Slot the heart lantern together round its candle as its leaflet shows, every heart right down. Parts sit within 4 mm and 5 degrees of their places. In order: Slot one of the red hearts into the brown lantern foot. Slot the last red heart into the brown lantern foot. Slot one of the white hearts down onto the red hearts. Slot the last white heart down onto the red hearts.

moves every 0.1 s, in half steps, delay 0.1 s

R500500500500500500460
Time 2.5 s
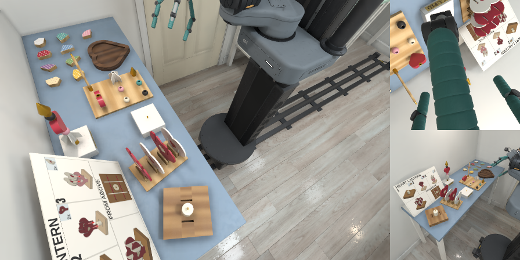C559 R485613415473568432587488453128e521510442

R500502494503498501460
R499504485504496500460
R498506467511492502460e502494448
R497510446520486503460e506490412
R497512429525482506460e511490396
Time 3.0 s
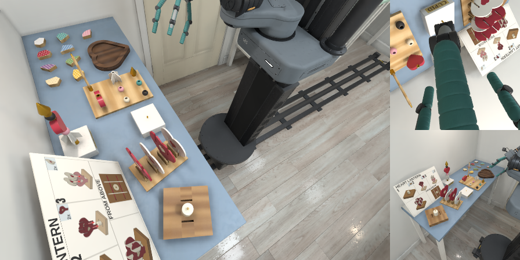C559 R484614408476573437590494458100e522509431

R494514421527480505460e517490385
R495514423529478504460e524490385
R494514421532478505460e525488395
R494514421531478508462e527488405
R494514421530478506500
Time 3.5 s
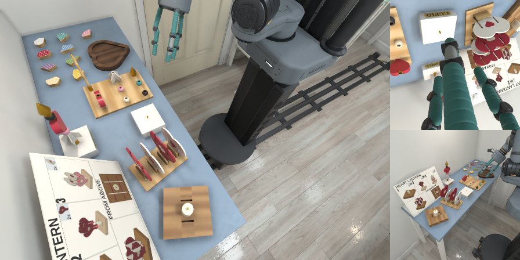C559 R483618386483587455597508478054e527506402

R494514421530478506500
R492512422530478506500
R491512424530480506500
R491512424528480507500
R492512422528478507500
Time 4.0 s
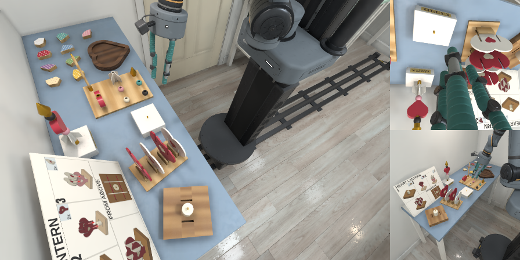C559 R481622364485596477599516502035e532506382

R490512421530478506500
R488512421529480509500
R489512423529480509500
R491512422530480506500
R489512423530480506500
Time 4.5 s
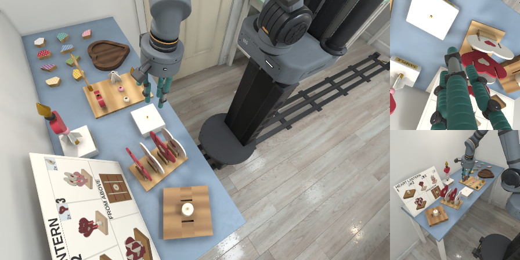C559 R479626341482598501595517527035e531513361

R486514422529480509500
R487514419529480509500
R489512419529478509500
R487514419528478507500
R487516419528478507500
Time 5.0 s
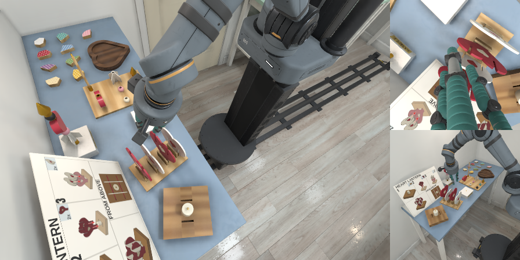C559 R477630319474594524586511550035e530528337

R487516419528478507500
R488518421526480507500
R488520426524482506500
R489520442519484506500
R493518464512490504500
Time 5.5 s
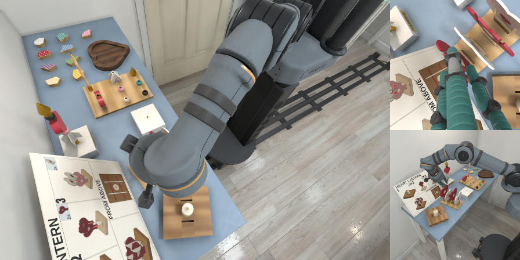C559 R475635299464584540575501566035e529554319

R496512482
R498506494500498500500
hold
hold
hold
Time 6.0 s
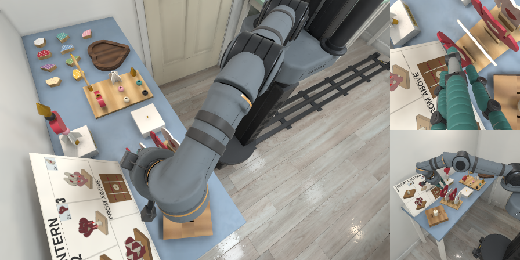C559 R474637297462583541574500568035e529560317

R503510497500498500500
R505522496
R502540499497498499500
R495554504497498499500
R489558510
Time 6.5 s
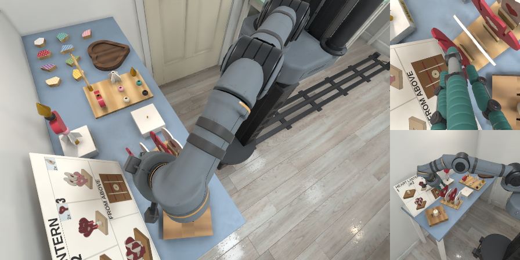C559 R475645297462583540573500569035e529563317

R488552513500500500492
R489538510
R493526505
hold
R500502500
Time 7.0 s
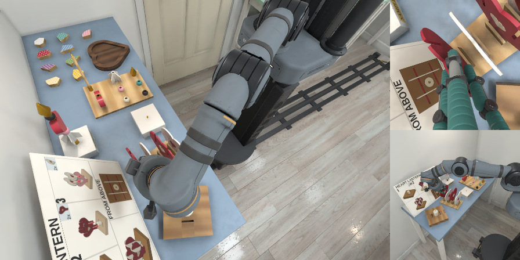C559 R473654300462583540573500568027e527569317

hold
R500500500500500500474
hold
hold
hold
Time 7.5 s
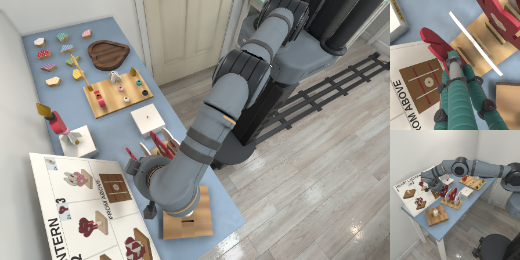C559 R473654300462583540573500569015e527568317

hold
hold
hold
hold
hold
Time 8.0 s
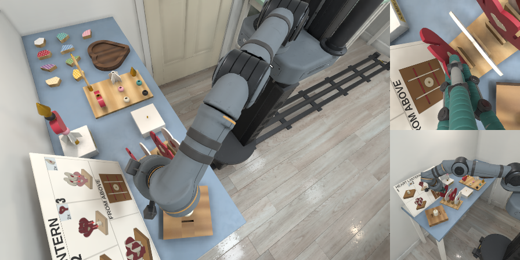C559 R473654300462583540573500569010e527568317

hold
R500488500
R500474500
R500462500
R501456502
R504450500500498500500
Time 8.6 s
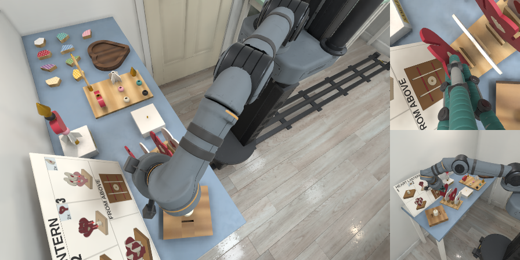C559 R473648299462584540573500569010e527562318

R508448497500496500500
R524448489500484500500
R542454482500472500500
R557468475503466501500
R561480473503464501500
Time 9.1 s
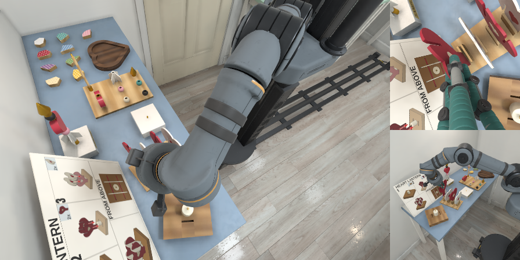C559 R479635296456584533561501579010e537544319

R559490474502464499500
R557496475499464498500
R558498472499464498500
R558500472500466500500
R556504473502466499500
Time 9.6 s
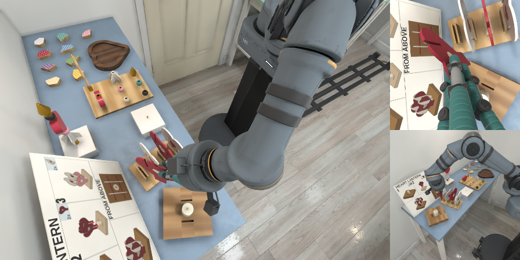C559 R495633289447583516530501595010e552532321

R554508474502466499500
R554514474500466500500
R553520476500468500500
R545536477500472500500
R536550482500478500500
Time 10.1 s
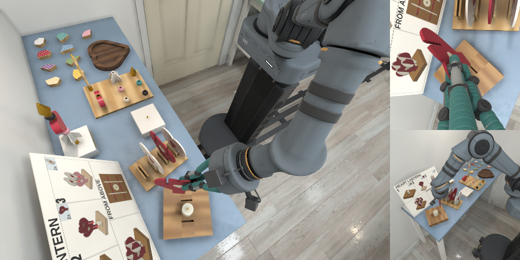C559 R510637282444583499499501600010e561530320

R522546490499486498500
R507534495
R498516501
R498504501
hold
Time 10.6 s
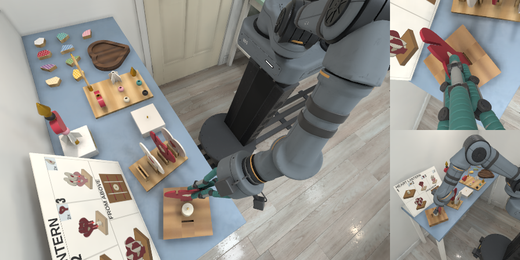C559 R514646281445583494490501600010e562534317

hold
R500500500
R501504502
R503508501501500502500
R503508501
R503508501
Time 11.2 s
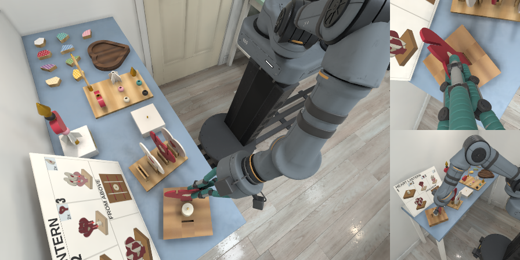C559 R514647281445583494491500600010e562535316

R501510502
R500510500
R500508500
R500506500
R500506500
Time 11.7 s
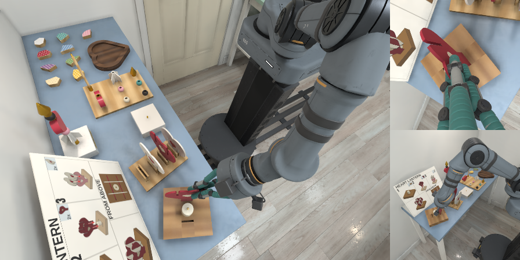C559 R514650281444583494491500600010e562537315

R500508500
R500510500
R500510500
R502510499
R502510499
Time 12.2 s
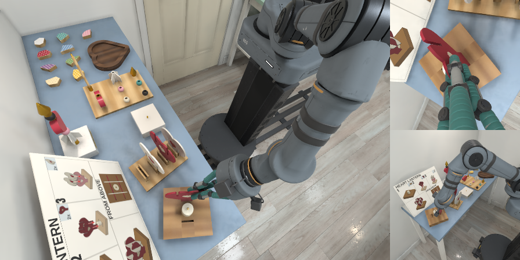C559 R514652281444583495491500600010e562539314

R501510497
R499510498502500499500
R499508498
R499508498
R500506500
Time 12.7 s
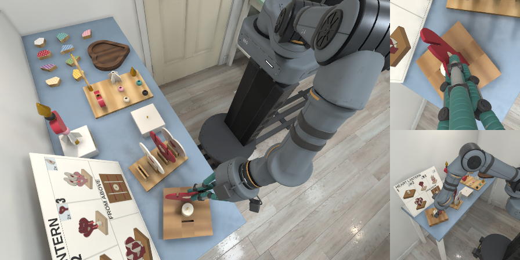C559 R515655281445583496491499600010e561541313

R500504500501500502500
hold
hold
hold
R500500500
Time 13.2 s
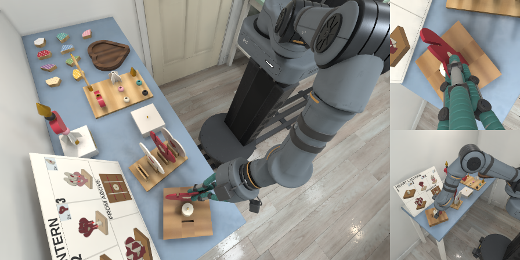C559 R515655281444583496491499600010e562542312

hold
hold
hold
R500500500500500500515
hold
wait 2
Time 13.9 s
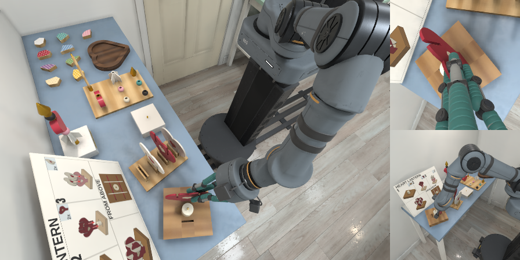C559 R515655281444583496491499600025e562542312

hold
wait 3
R504490499
R508474499500500500509
R518454502
R523438504
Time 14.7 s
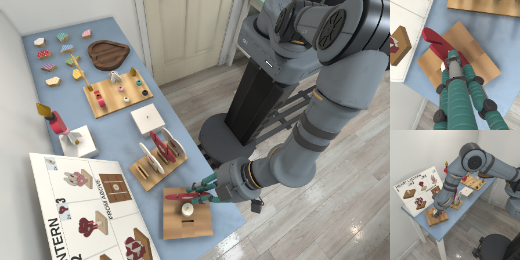C559 R516651281444583496491499600026e564537315

R523426504502500499500
R515426507506498498500
R499450515516492496500
R484478525527484492500
R476494528533482490500
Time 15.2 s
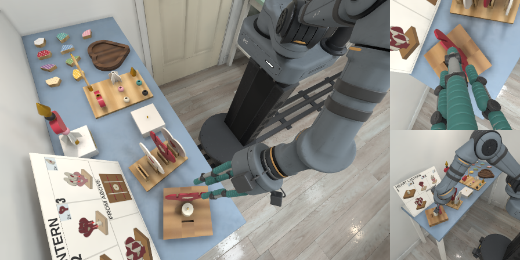C559 R520635282445584497487495599034e566527321

R476496526533480490500
R480498527531480493500
R480498527531480493500
R478500527531480491500
R476500528531480491500
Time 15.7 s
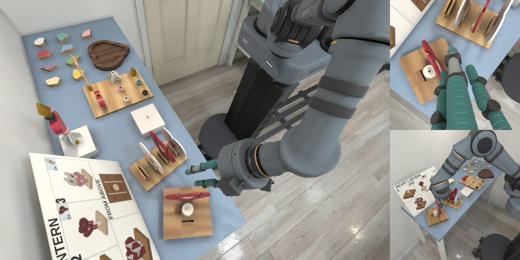C559 R513634290451586514465466587034e558529321

R476498528531480491500
R478498527531480491500
R479500525531480493500
R477500525531480493500
R477500525531478491500
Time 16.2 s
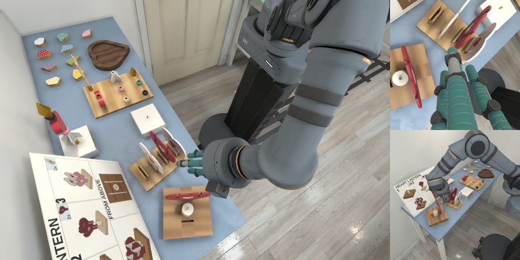C559 R508633297454584529448448568034e554532320

R478500527531480491500
R478502527531480493500
R477502525531480493500
R477504525531480493500
R477506525531480493500
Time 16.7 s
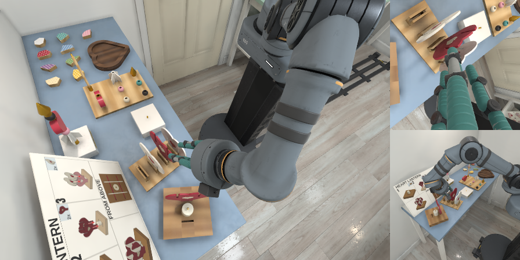C559 R501634305453576545431437536034e548541316

R479508523529480491500
R482512520525482493500
R488514515518488496500
R493516509510494498500
hold
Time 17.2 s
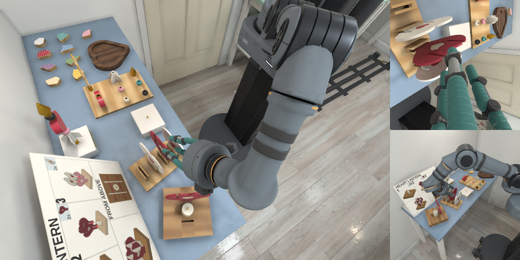C559 R496637310450568554424436510034e546548313

hold
hold
R500500500
R500502500
R497512503502498499500
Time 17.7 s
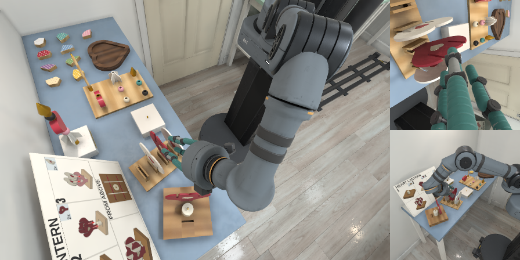C559 R496638311450568554424436509034e546548313

R494524507
R489540510
R484552514
R482556515
R484552514500500500492
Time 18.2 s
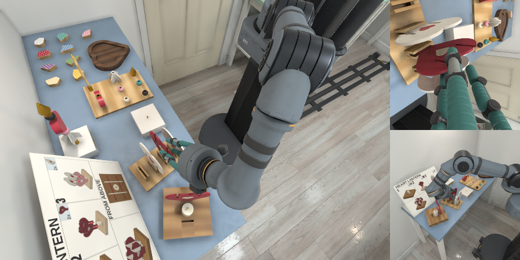C559 R492649314449567555424436508034e543556312

R488538513
R492524507
R497512503
hold
hold
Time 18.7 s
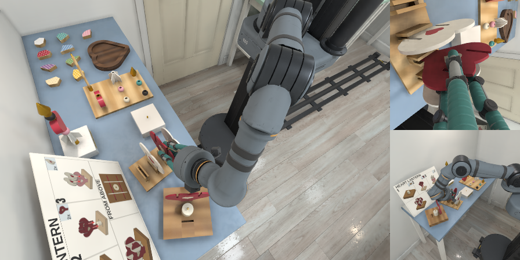C559 R491655316449567555424436508026e541560312

R500500500499500498474
hold
R500500500500500500500
hold
hold
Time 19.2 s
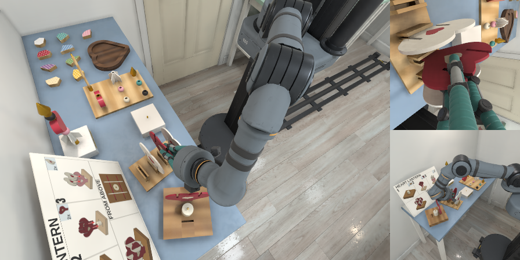C559 R491655316450567554423436508011e540560312

hold
hold
hold
hold
hold
R500488500
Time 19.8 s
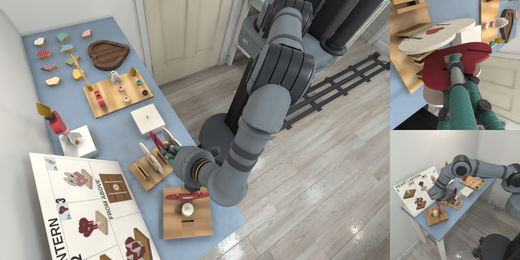C559 R491655316450567555423436508010e540560312

R500474500
R501462502
R501456502
R500450500
R500444500
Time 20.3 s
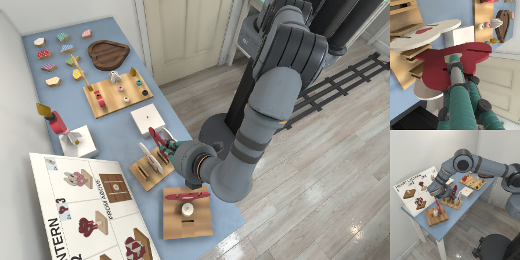C559 R491645316450568554423436508010e541551314

R504430494501496502500
R509418484501492502500
R518412468503484501500
R523414453503476501500
R529426440503470501500
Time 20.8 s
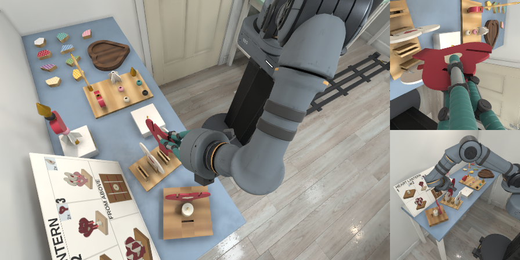C559 R494623309443568547423436498010e549535319

R535440432503468501500
R535456427501466502500
R535466427500464500500
R533476428500464500500
R533482428500464500500
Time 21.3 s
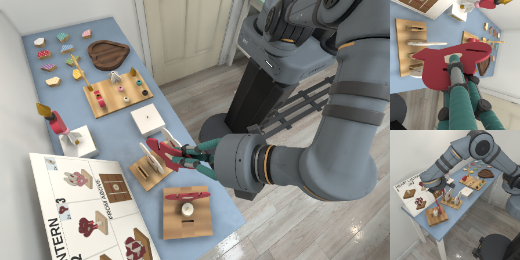C559 R504611290431567526428436473010e561529320

R534496430500464500500
R535508432498464501500
R531528435498466501500
R530546438500470500500
R526566448500476500500
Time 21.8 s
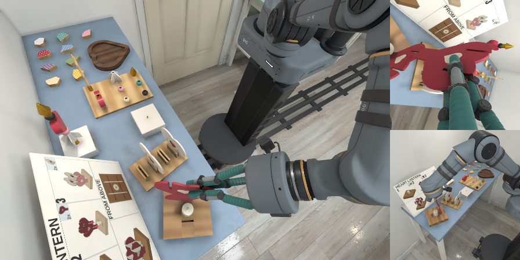C559 R513616272426567503440436452010e569532318

R519578459499480498500
R512582474499486498500
R507582485499490498500
R505580490
R502572495
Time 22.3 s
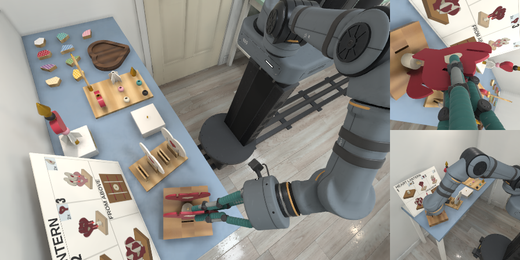C559 R516638265426567495446436446010e570545310

R501554497497498499500
R500534500
R501516502
R500504500
hold
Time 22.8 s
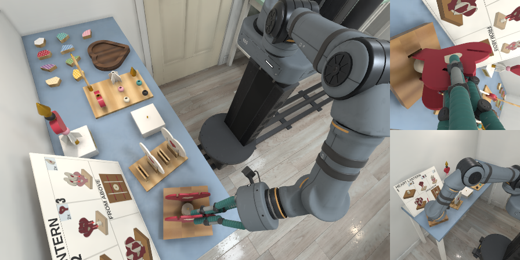C559 R517647265426567493446436446010e570551308

R498500501
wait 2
R500502500
R501504502503498501500
R499508503
R499510503
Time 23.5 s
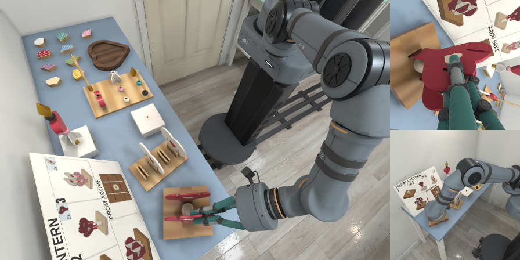C559 R516647265426567494447436445010e570552308

R498510501
R500510500
R500510500
R500510500
R500508500
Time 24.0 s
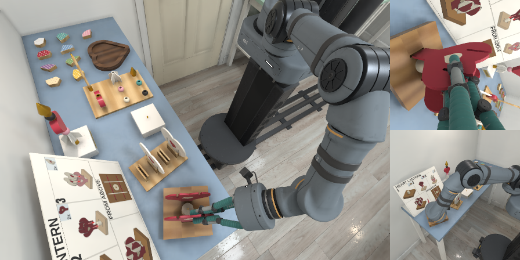C559 R516650265426567494447436445010e570554307

R500506500
R500510500
R500512500
R498514501
R498512501
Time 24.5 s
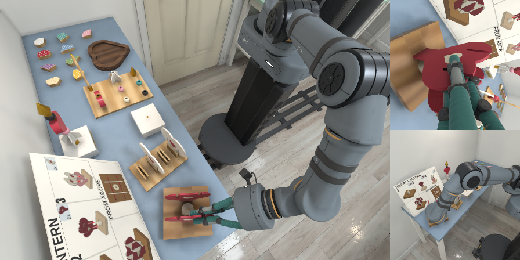C559 R516652265426567493447436445010e570556307

R498510501500498500500
R498510501
R498510501498500501500
R499510503
R499510503
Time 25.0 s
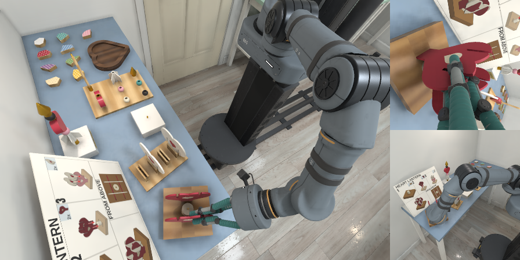C559 R516655266426567493447436445010e569558306

R498508501
R498506501500500500500
hold
hold
R500502500500500500514
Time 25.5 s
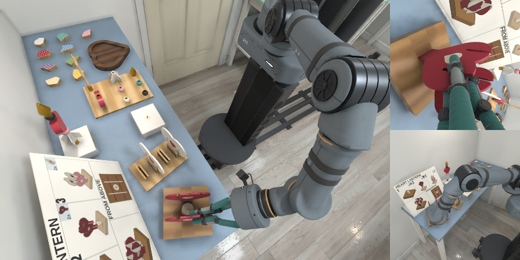C559 R516657266426567492447435445010e569558306

hold
hold
hold
R500500500
hold
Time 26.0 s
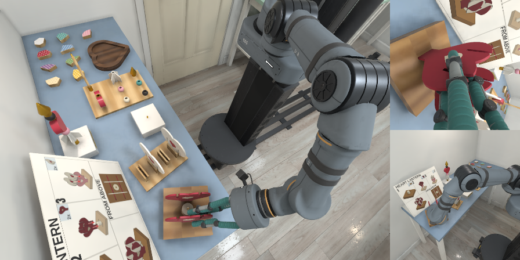C559 R516657266426567492447435445024e569558306

hold
hold
R506490500
R511476502500500500510e515476501
R520458501
R527442503
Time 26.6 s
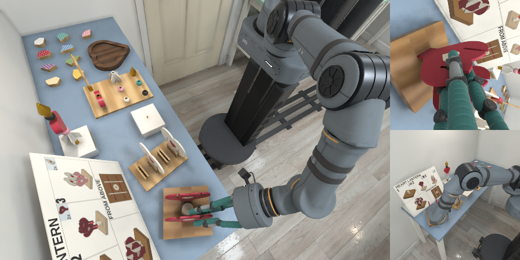C559 R518652266427567492447435445029e572553307

R527432503
R520432508
R502444523497498491500
R481460541492494479500
R464478558490492474500
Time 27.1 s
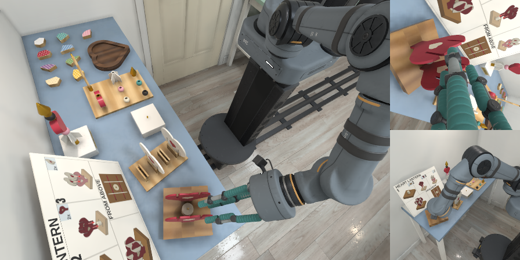C559 R521636270432572487444438446034e570534316

R458494566491492469500
R461502568489490466500
R461502568489490466500
R462502570489490466500
R461504568489490466500
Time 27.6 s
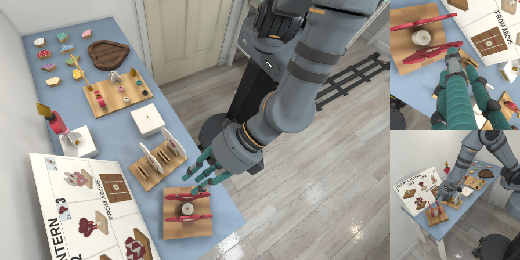C559 R510634288457586474432450446034e548518336

R461506568489490466500
R462506565488490468500
R463504563489490470500
R467502561491490471500
R469502560491490471500
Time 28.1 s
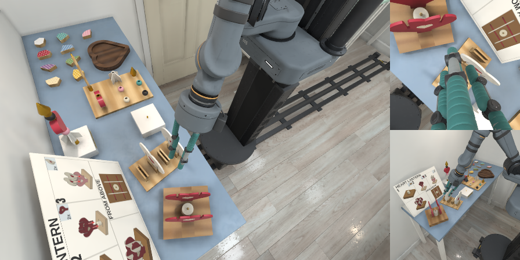C559 R500635305485591462425464444034e524517363

R468504563490490467500
R464504569489490466500
R460504570487488464500
R461506568487488464500
R461508568487490464500
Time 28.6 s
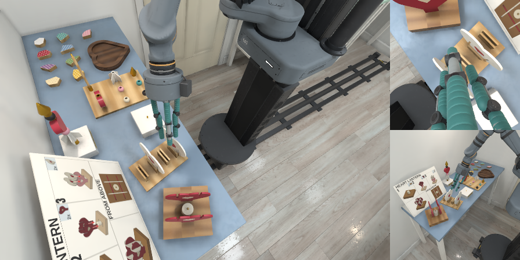C559 R491635323516587454423482439034e504525385

R461510568488490466500
R460514570486490467500
R463522567486490469500
R466532559490490472500
R474536546492492477500
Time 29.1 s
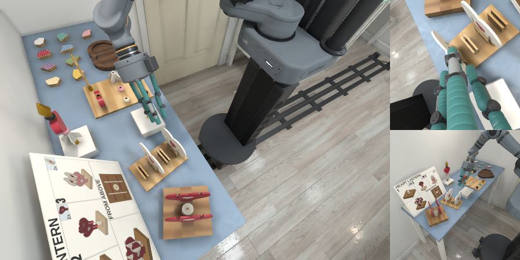C559 R481640340545572447426497433034e482542397

R487532528495496487500
R496524512498500494500
hold
hold
hold
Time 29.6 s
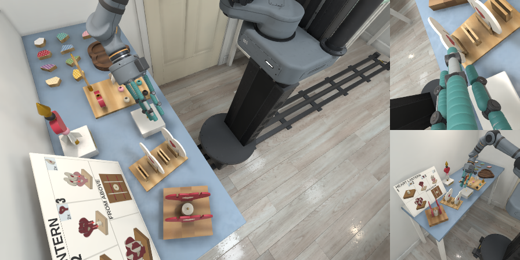C559 R479645344551567446427500432034e477550399

hold
R504508494
R510520488
R515536482
R515546482
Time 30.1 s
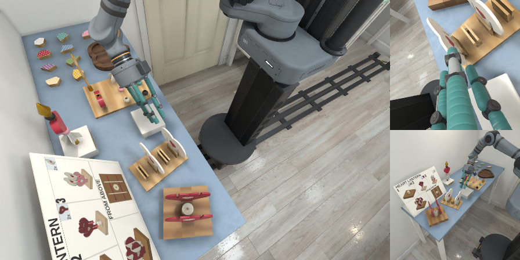C559 R481649342551567446427500432034e477553397

R515550482
R513548484501502502492
R510538488
R508524493500500500500
R503510497
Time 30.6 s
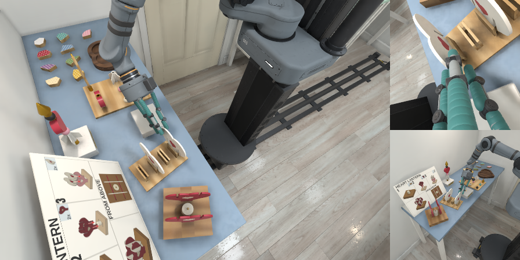C559 R484660338550567446427500432026e476560393

hold
hold
R500500500500500500474
hold
hold
hold
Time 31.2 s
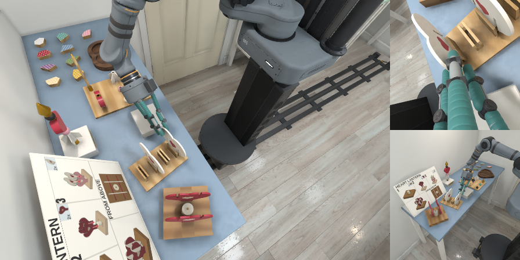C559 R484661338550567446427500432018e476561393

hold
hold
hold
hold
hold
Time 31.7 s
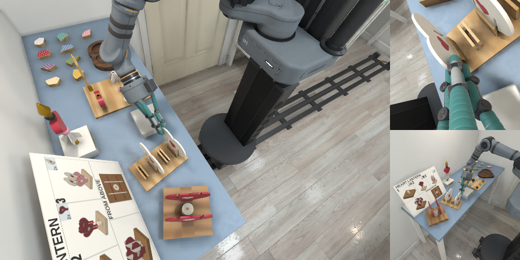C559 R484661338550567446427500432010e476561393

hold
R500488500
R500474500
R500462500
R500454500
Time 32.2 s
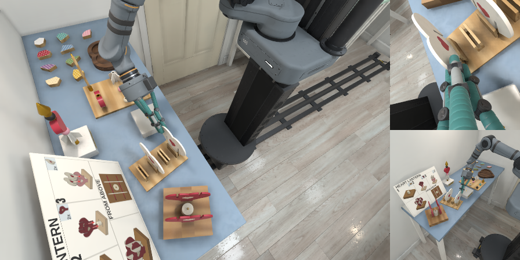C559 R484656338550568446427500432010e477556393

R500450500
R501444497
R502428495500502500500
R504412488500504500500
R510406475499508498500
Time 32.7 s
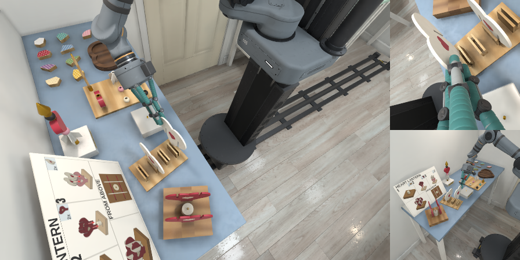C559 R484637337548568445425500434010e482541395

R515406460499514498500
R518418440499520498500
R525434423497526499500
R527456407497532499500e556462477
R530476402497536499500
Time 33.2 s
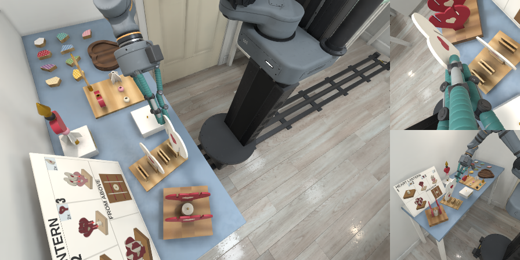C559 R489618322538568437414500449010e494526392

R530490402497536499500
R528502402500534500500
R527512405500534500500
R525522412498532501500
R521538430498526501500
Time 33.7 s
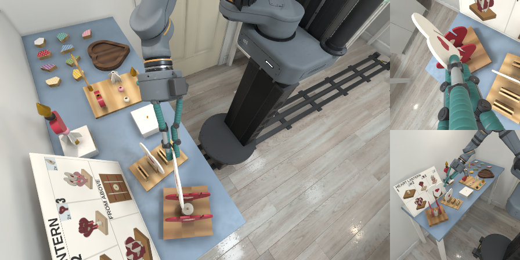C559 R498619293514568428402501482010e510522377

R514550450500520500500
R506548475
R502536493
R498518501
Re501510508
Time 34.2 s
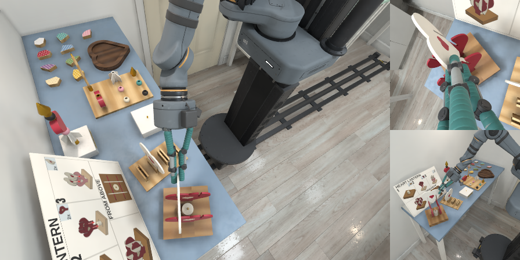C559 R500629286507568427400501491010e511529370

hold
hold
R498510501500502500500
R498522501
R498530501
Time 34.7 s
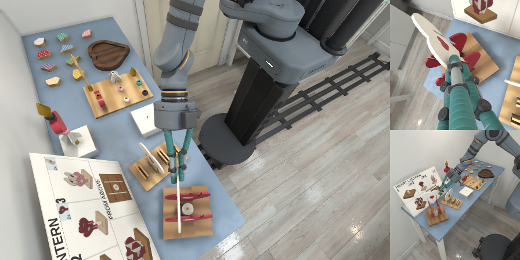C559 R500630286507568427400501492010e511531371

R498534501498500501500
R500538500
R500538500
R500536500
R500532500
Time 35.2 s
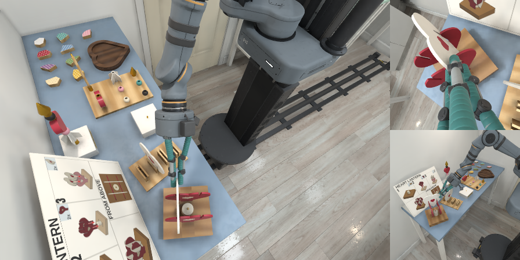C559 R500641286507567427400501492010e509540368

R500526500
R500522500
R500522500
R500524500
R500526500
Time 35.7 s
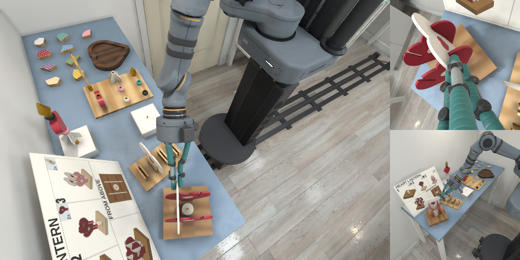C559 R500648286506567426400500492010e508546366

R501528502
R501526502
R500522500
R500518500
R500512500
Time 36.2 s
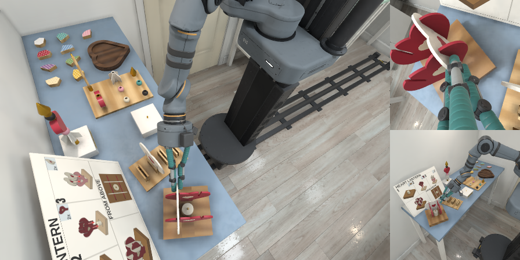C559 R500655286506567426400500492010e507551364

R500506500
hold
hold
R500502500502500499514
hold
hold
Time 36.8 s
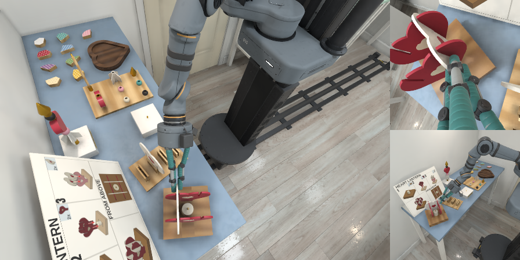C559 R500656286506568426400501492011e507552364

hold
hold
hold
hold
hold
R499492509
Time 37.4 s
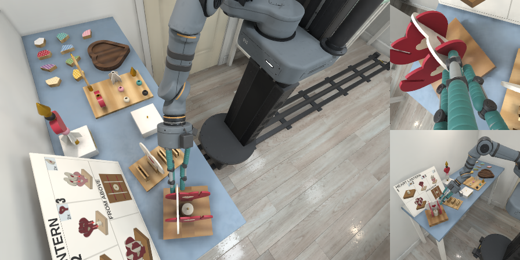C559 R500656286506568427400501492024e507552364

R499480520500500500510
R497464533
R496452540
R482444543503500490500
R467444542506500481500
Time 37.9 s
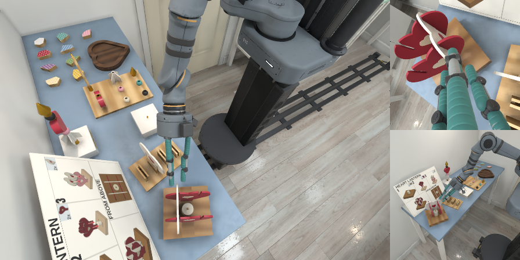C559 R499647294507568427400501492034e506541372

R451462546511502472500
R445482552514502467500
R442494556513502465500
R440498558513504465500
R440502558514504467500
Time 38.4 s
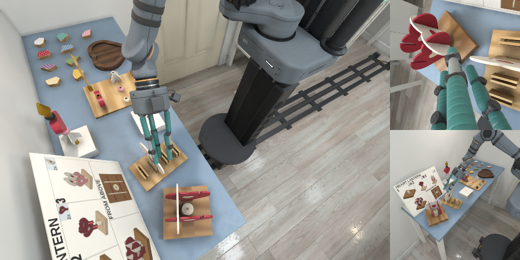C559 R485639307525570433404529496034e490538379

R440504556514502467500
R440506556514502467500
R442508556514504467500
R446512550512506470500
R452516543509504473500
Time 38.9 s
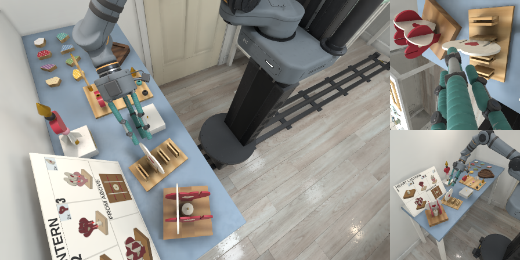C559 R469640323545567441418557503034e476554385

R468518529506504483500
R484520514503502490500
R496512501
R497504499500502500500
hold
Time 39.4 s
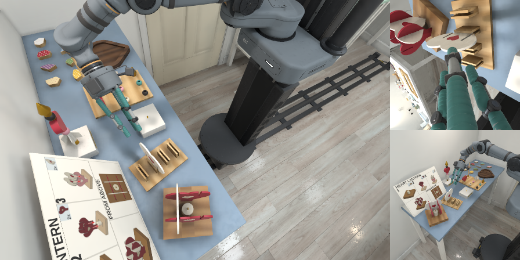C559 R463644329552564444426566507034e472566387

hold
R504510494
R507522491
R512538487
R515550484
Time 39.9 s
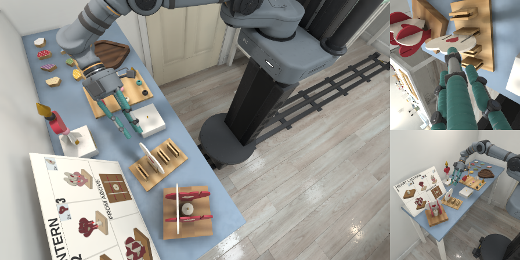C559 R464647327552564444425566507034e472569386

R516554481
R515550482500500500492
R510538488
R504524492
R501512497
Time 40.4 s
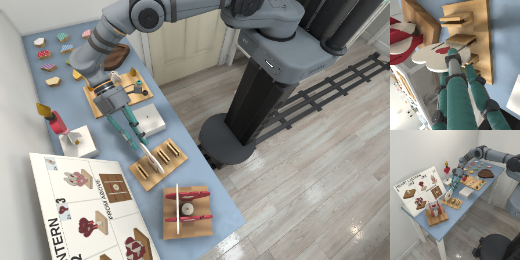C559 R468660323552564444426567507026e473577383

hold
hold
R500500500501500502474
hold
hold
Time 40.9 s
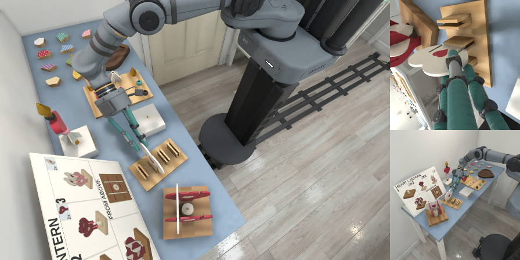C559 R468661323552564444425566507024e473577383

hold
hold
hold
hold
hold
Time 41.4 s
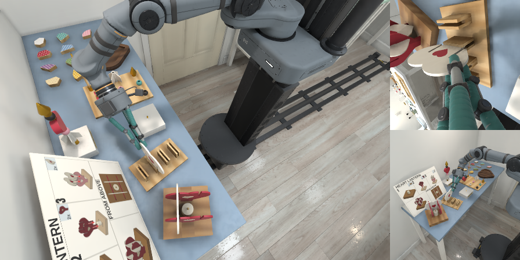C559 R468661323552565444425566507010e473577383

hold
hold
R500488500
R500474500
R500462500
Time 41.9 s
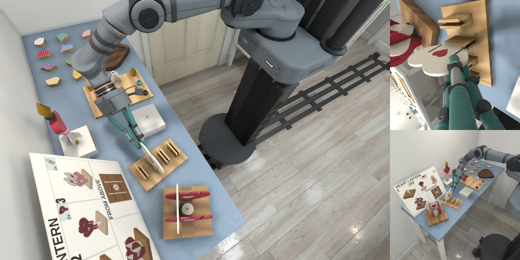C559 R468658323551565444425566507010e473574383

R502454499
R502448499
R504444499
R512432491497504499500
R525418482499508498500
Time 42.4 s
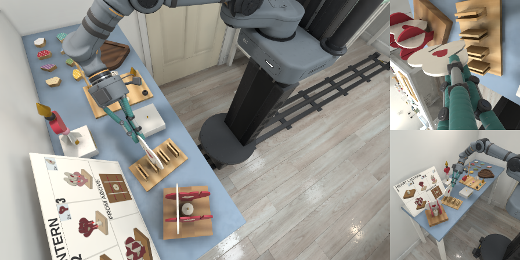C559 R469643322550565442425566508010e475559383

R543416471499514498500
R559424459499520498500e551400498
R573440450499524498500e563410496
R581454447499526498500e570420487
R584466444499528498500
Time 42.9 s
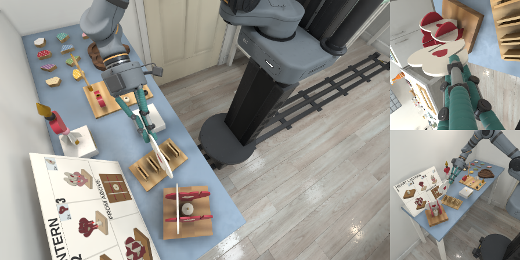C559 R485624311537565433429566524010e490532382

R585474441499530498500
R586482443499530498500
R584486445499528498500
R580494445499528498500
R576504446499528498500
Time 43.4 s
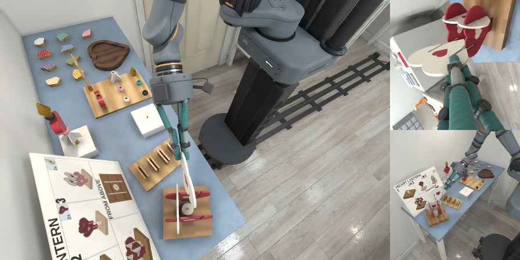C559 R508619295517564425439566543010e511519372

R564522455499524498500
R548538467499518498500
R524540483500510500500
R504532494500504500500
R498516501
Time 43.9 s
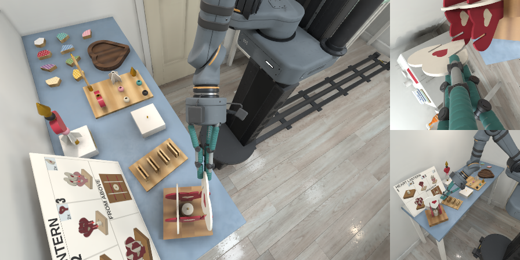C559 R518628288506565424446566552010e520523360

hold
R500500500
hold
hold
hold
R498510501502500499500
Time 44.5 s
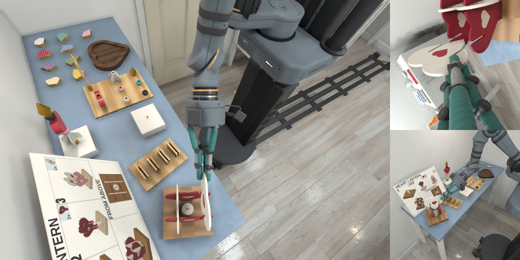C559 R518629288506564424446566552010e519524359

R496520501
R496530500
R496534500
R498538501
R500538500
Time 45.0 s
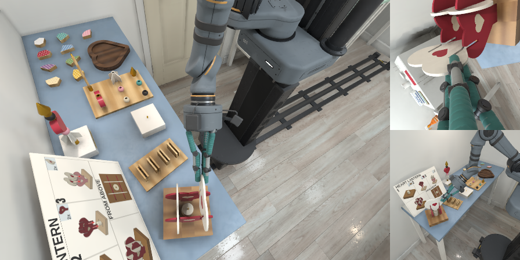C559 R517636288506565424446566552010e517530355

R502536499
R502532499
R500526500
R501522502
R501522502
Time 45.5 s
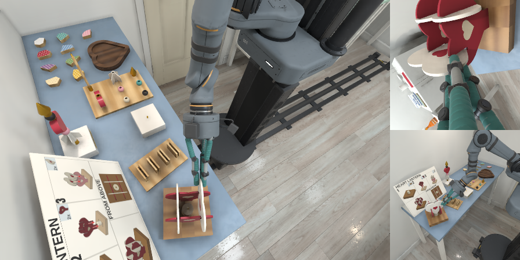C559 R517645288506565424446566552010e515538350

R500526500
R500528500
R500528500
R500526500
R502522499
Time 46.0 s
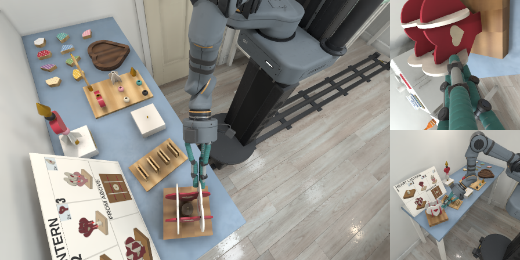C559 R517652288506565424446566552010e513545347

R502518499
R500512500
R500506500
hold
hold
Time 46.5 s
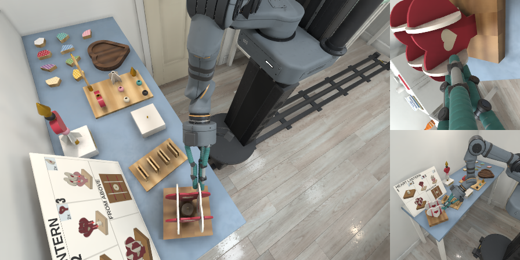C559 R518656288506565424446566552010e513548346

hold
R500500500502500499514
hold
R500500500500500500500
hold
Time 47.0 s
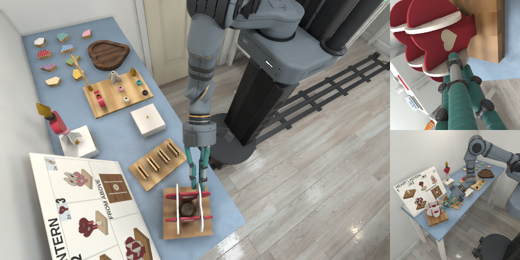C559 R518656288506566425446565553024e513547346

hold
hold
R500496504
R500490511
R498478524
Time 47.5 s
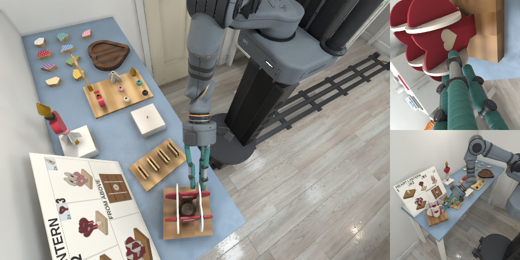C559 R517655289506566425446565553024e513547346

R497466539
R495452551500500500536
R495440557
R497436555e503436571
R497440550e511440581
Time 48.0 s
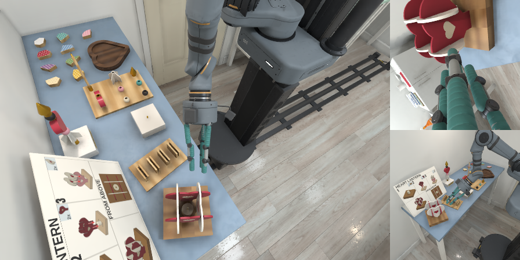C559 R516641302505566425446565553038e512533360

R498452541e510456569
R497468527e507468547
R498484511
hold
R500498500
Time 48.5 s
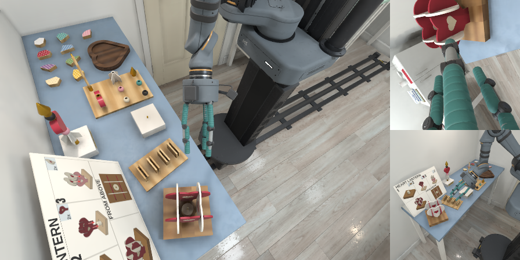C559 R516633309506566425446565553060e514525371

hold
hold
hold
hold
hold
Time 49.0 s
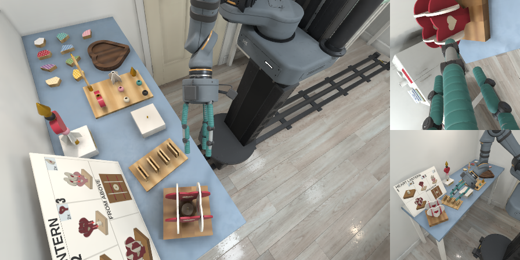C559 R516633309506566425446566553060e514525371

hold
hold
hold
hold
hold
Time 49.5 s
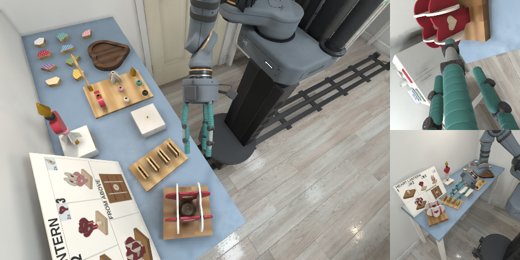C559 R516633309506566425446566553060e514525371

done
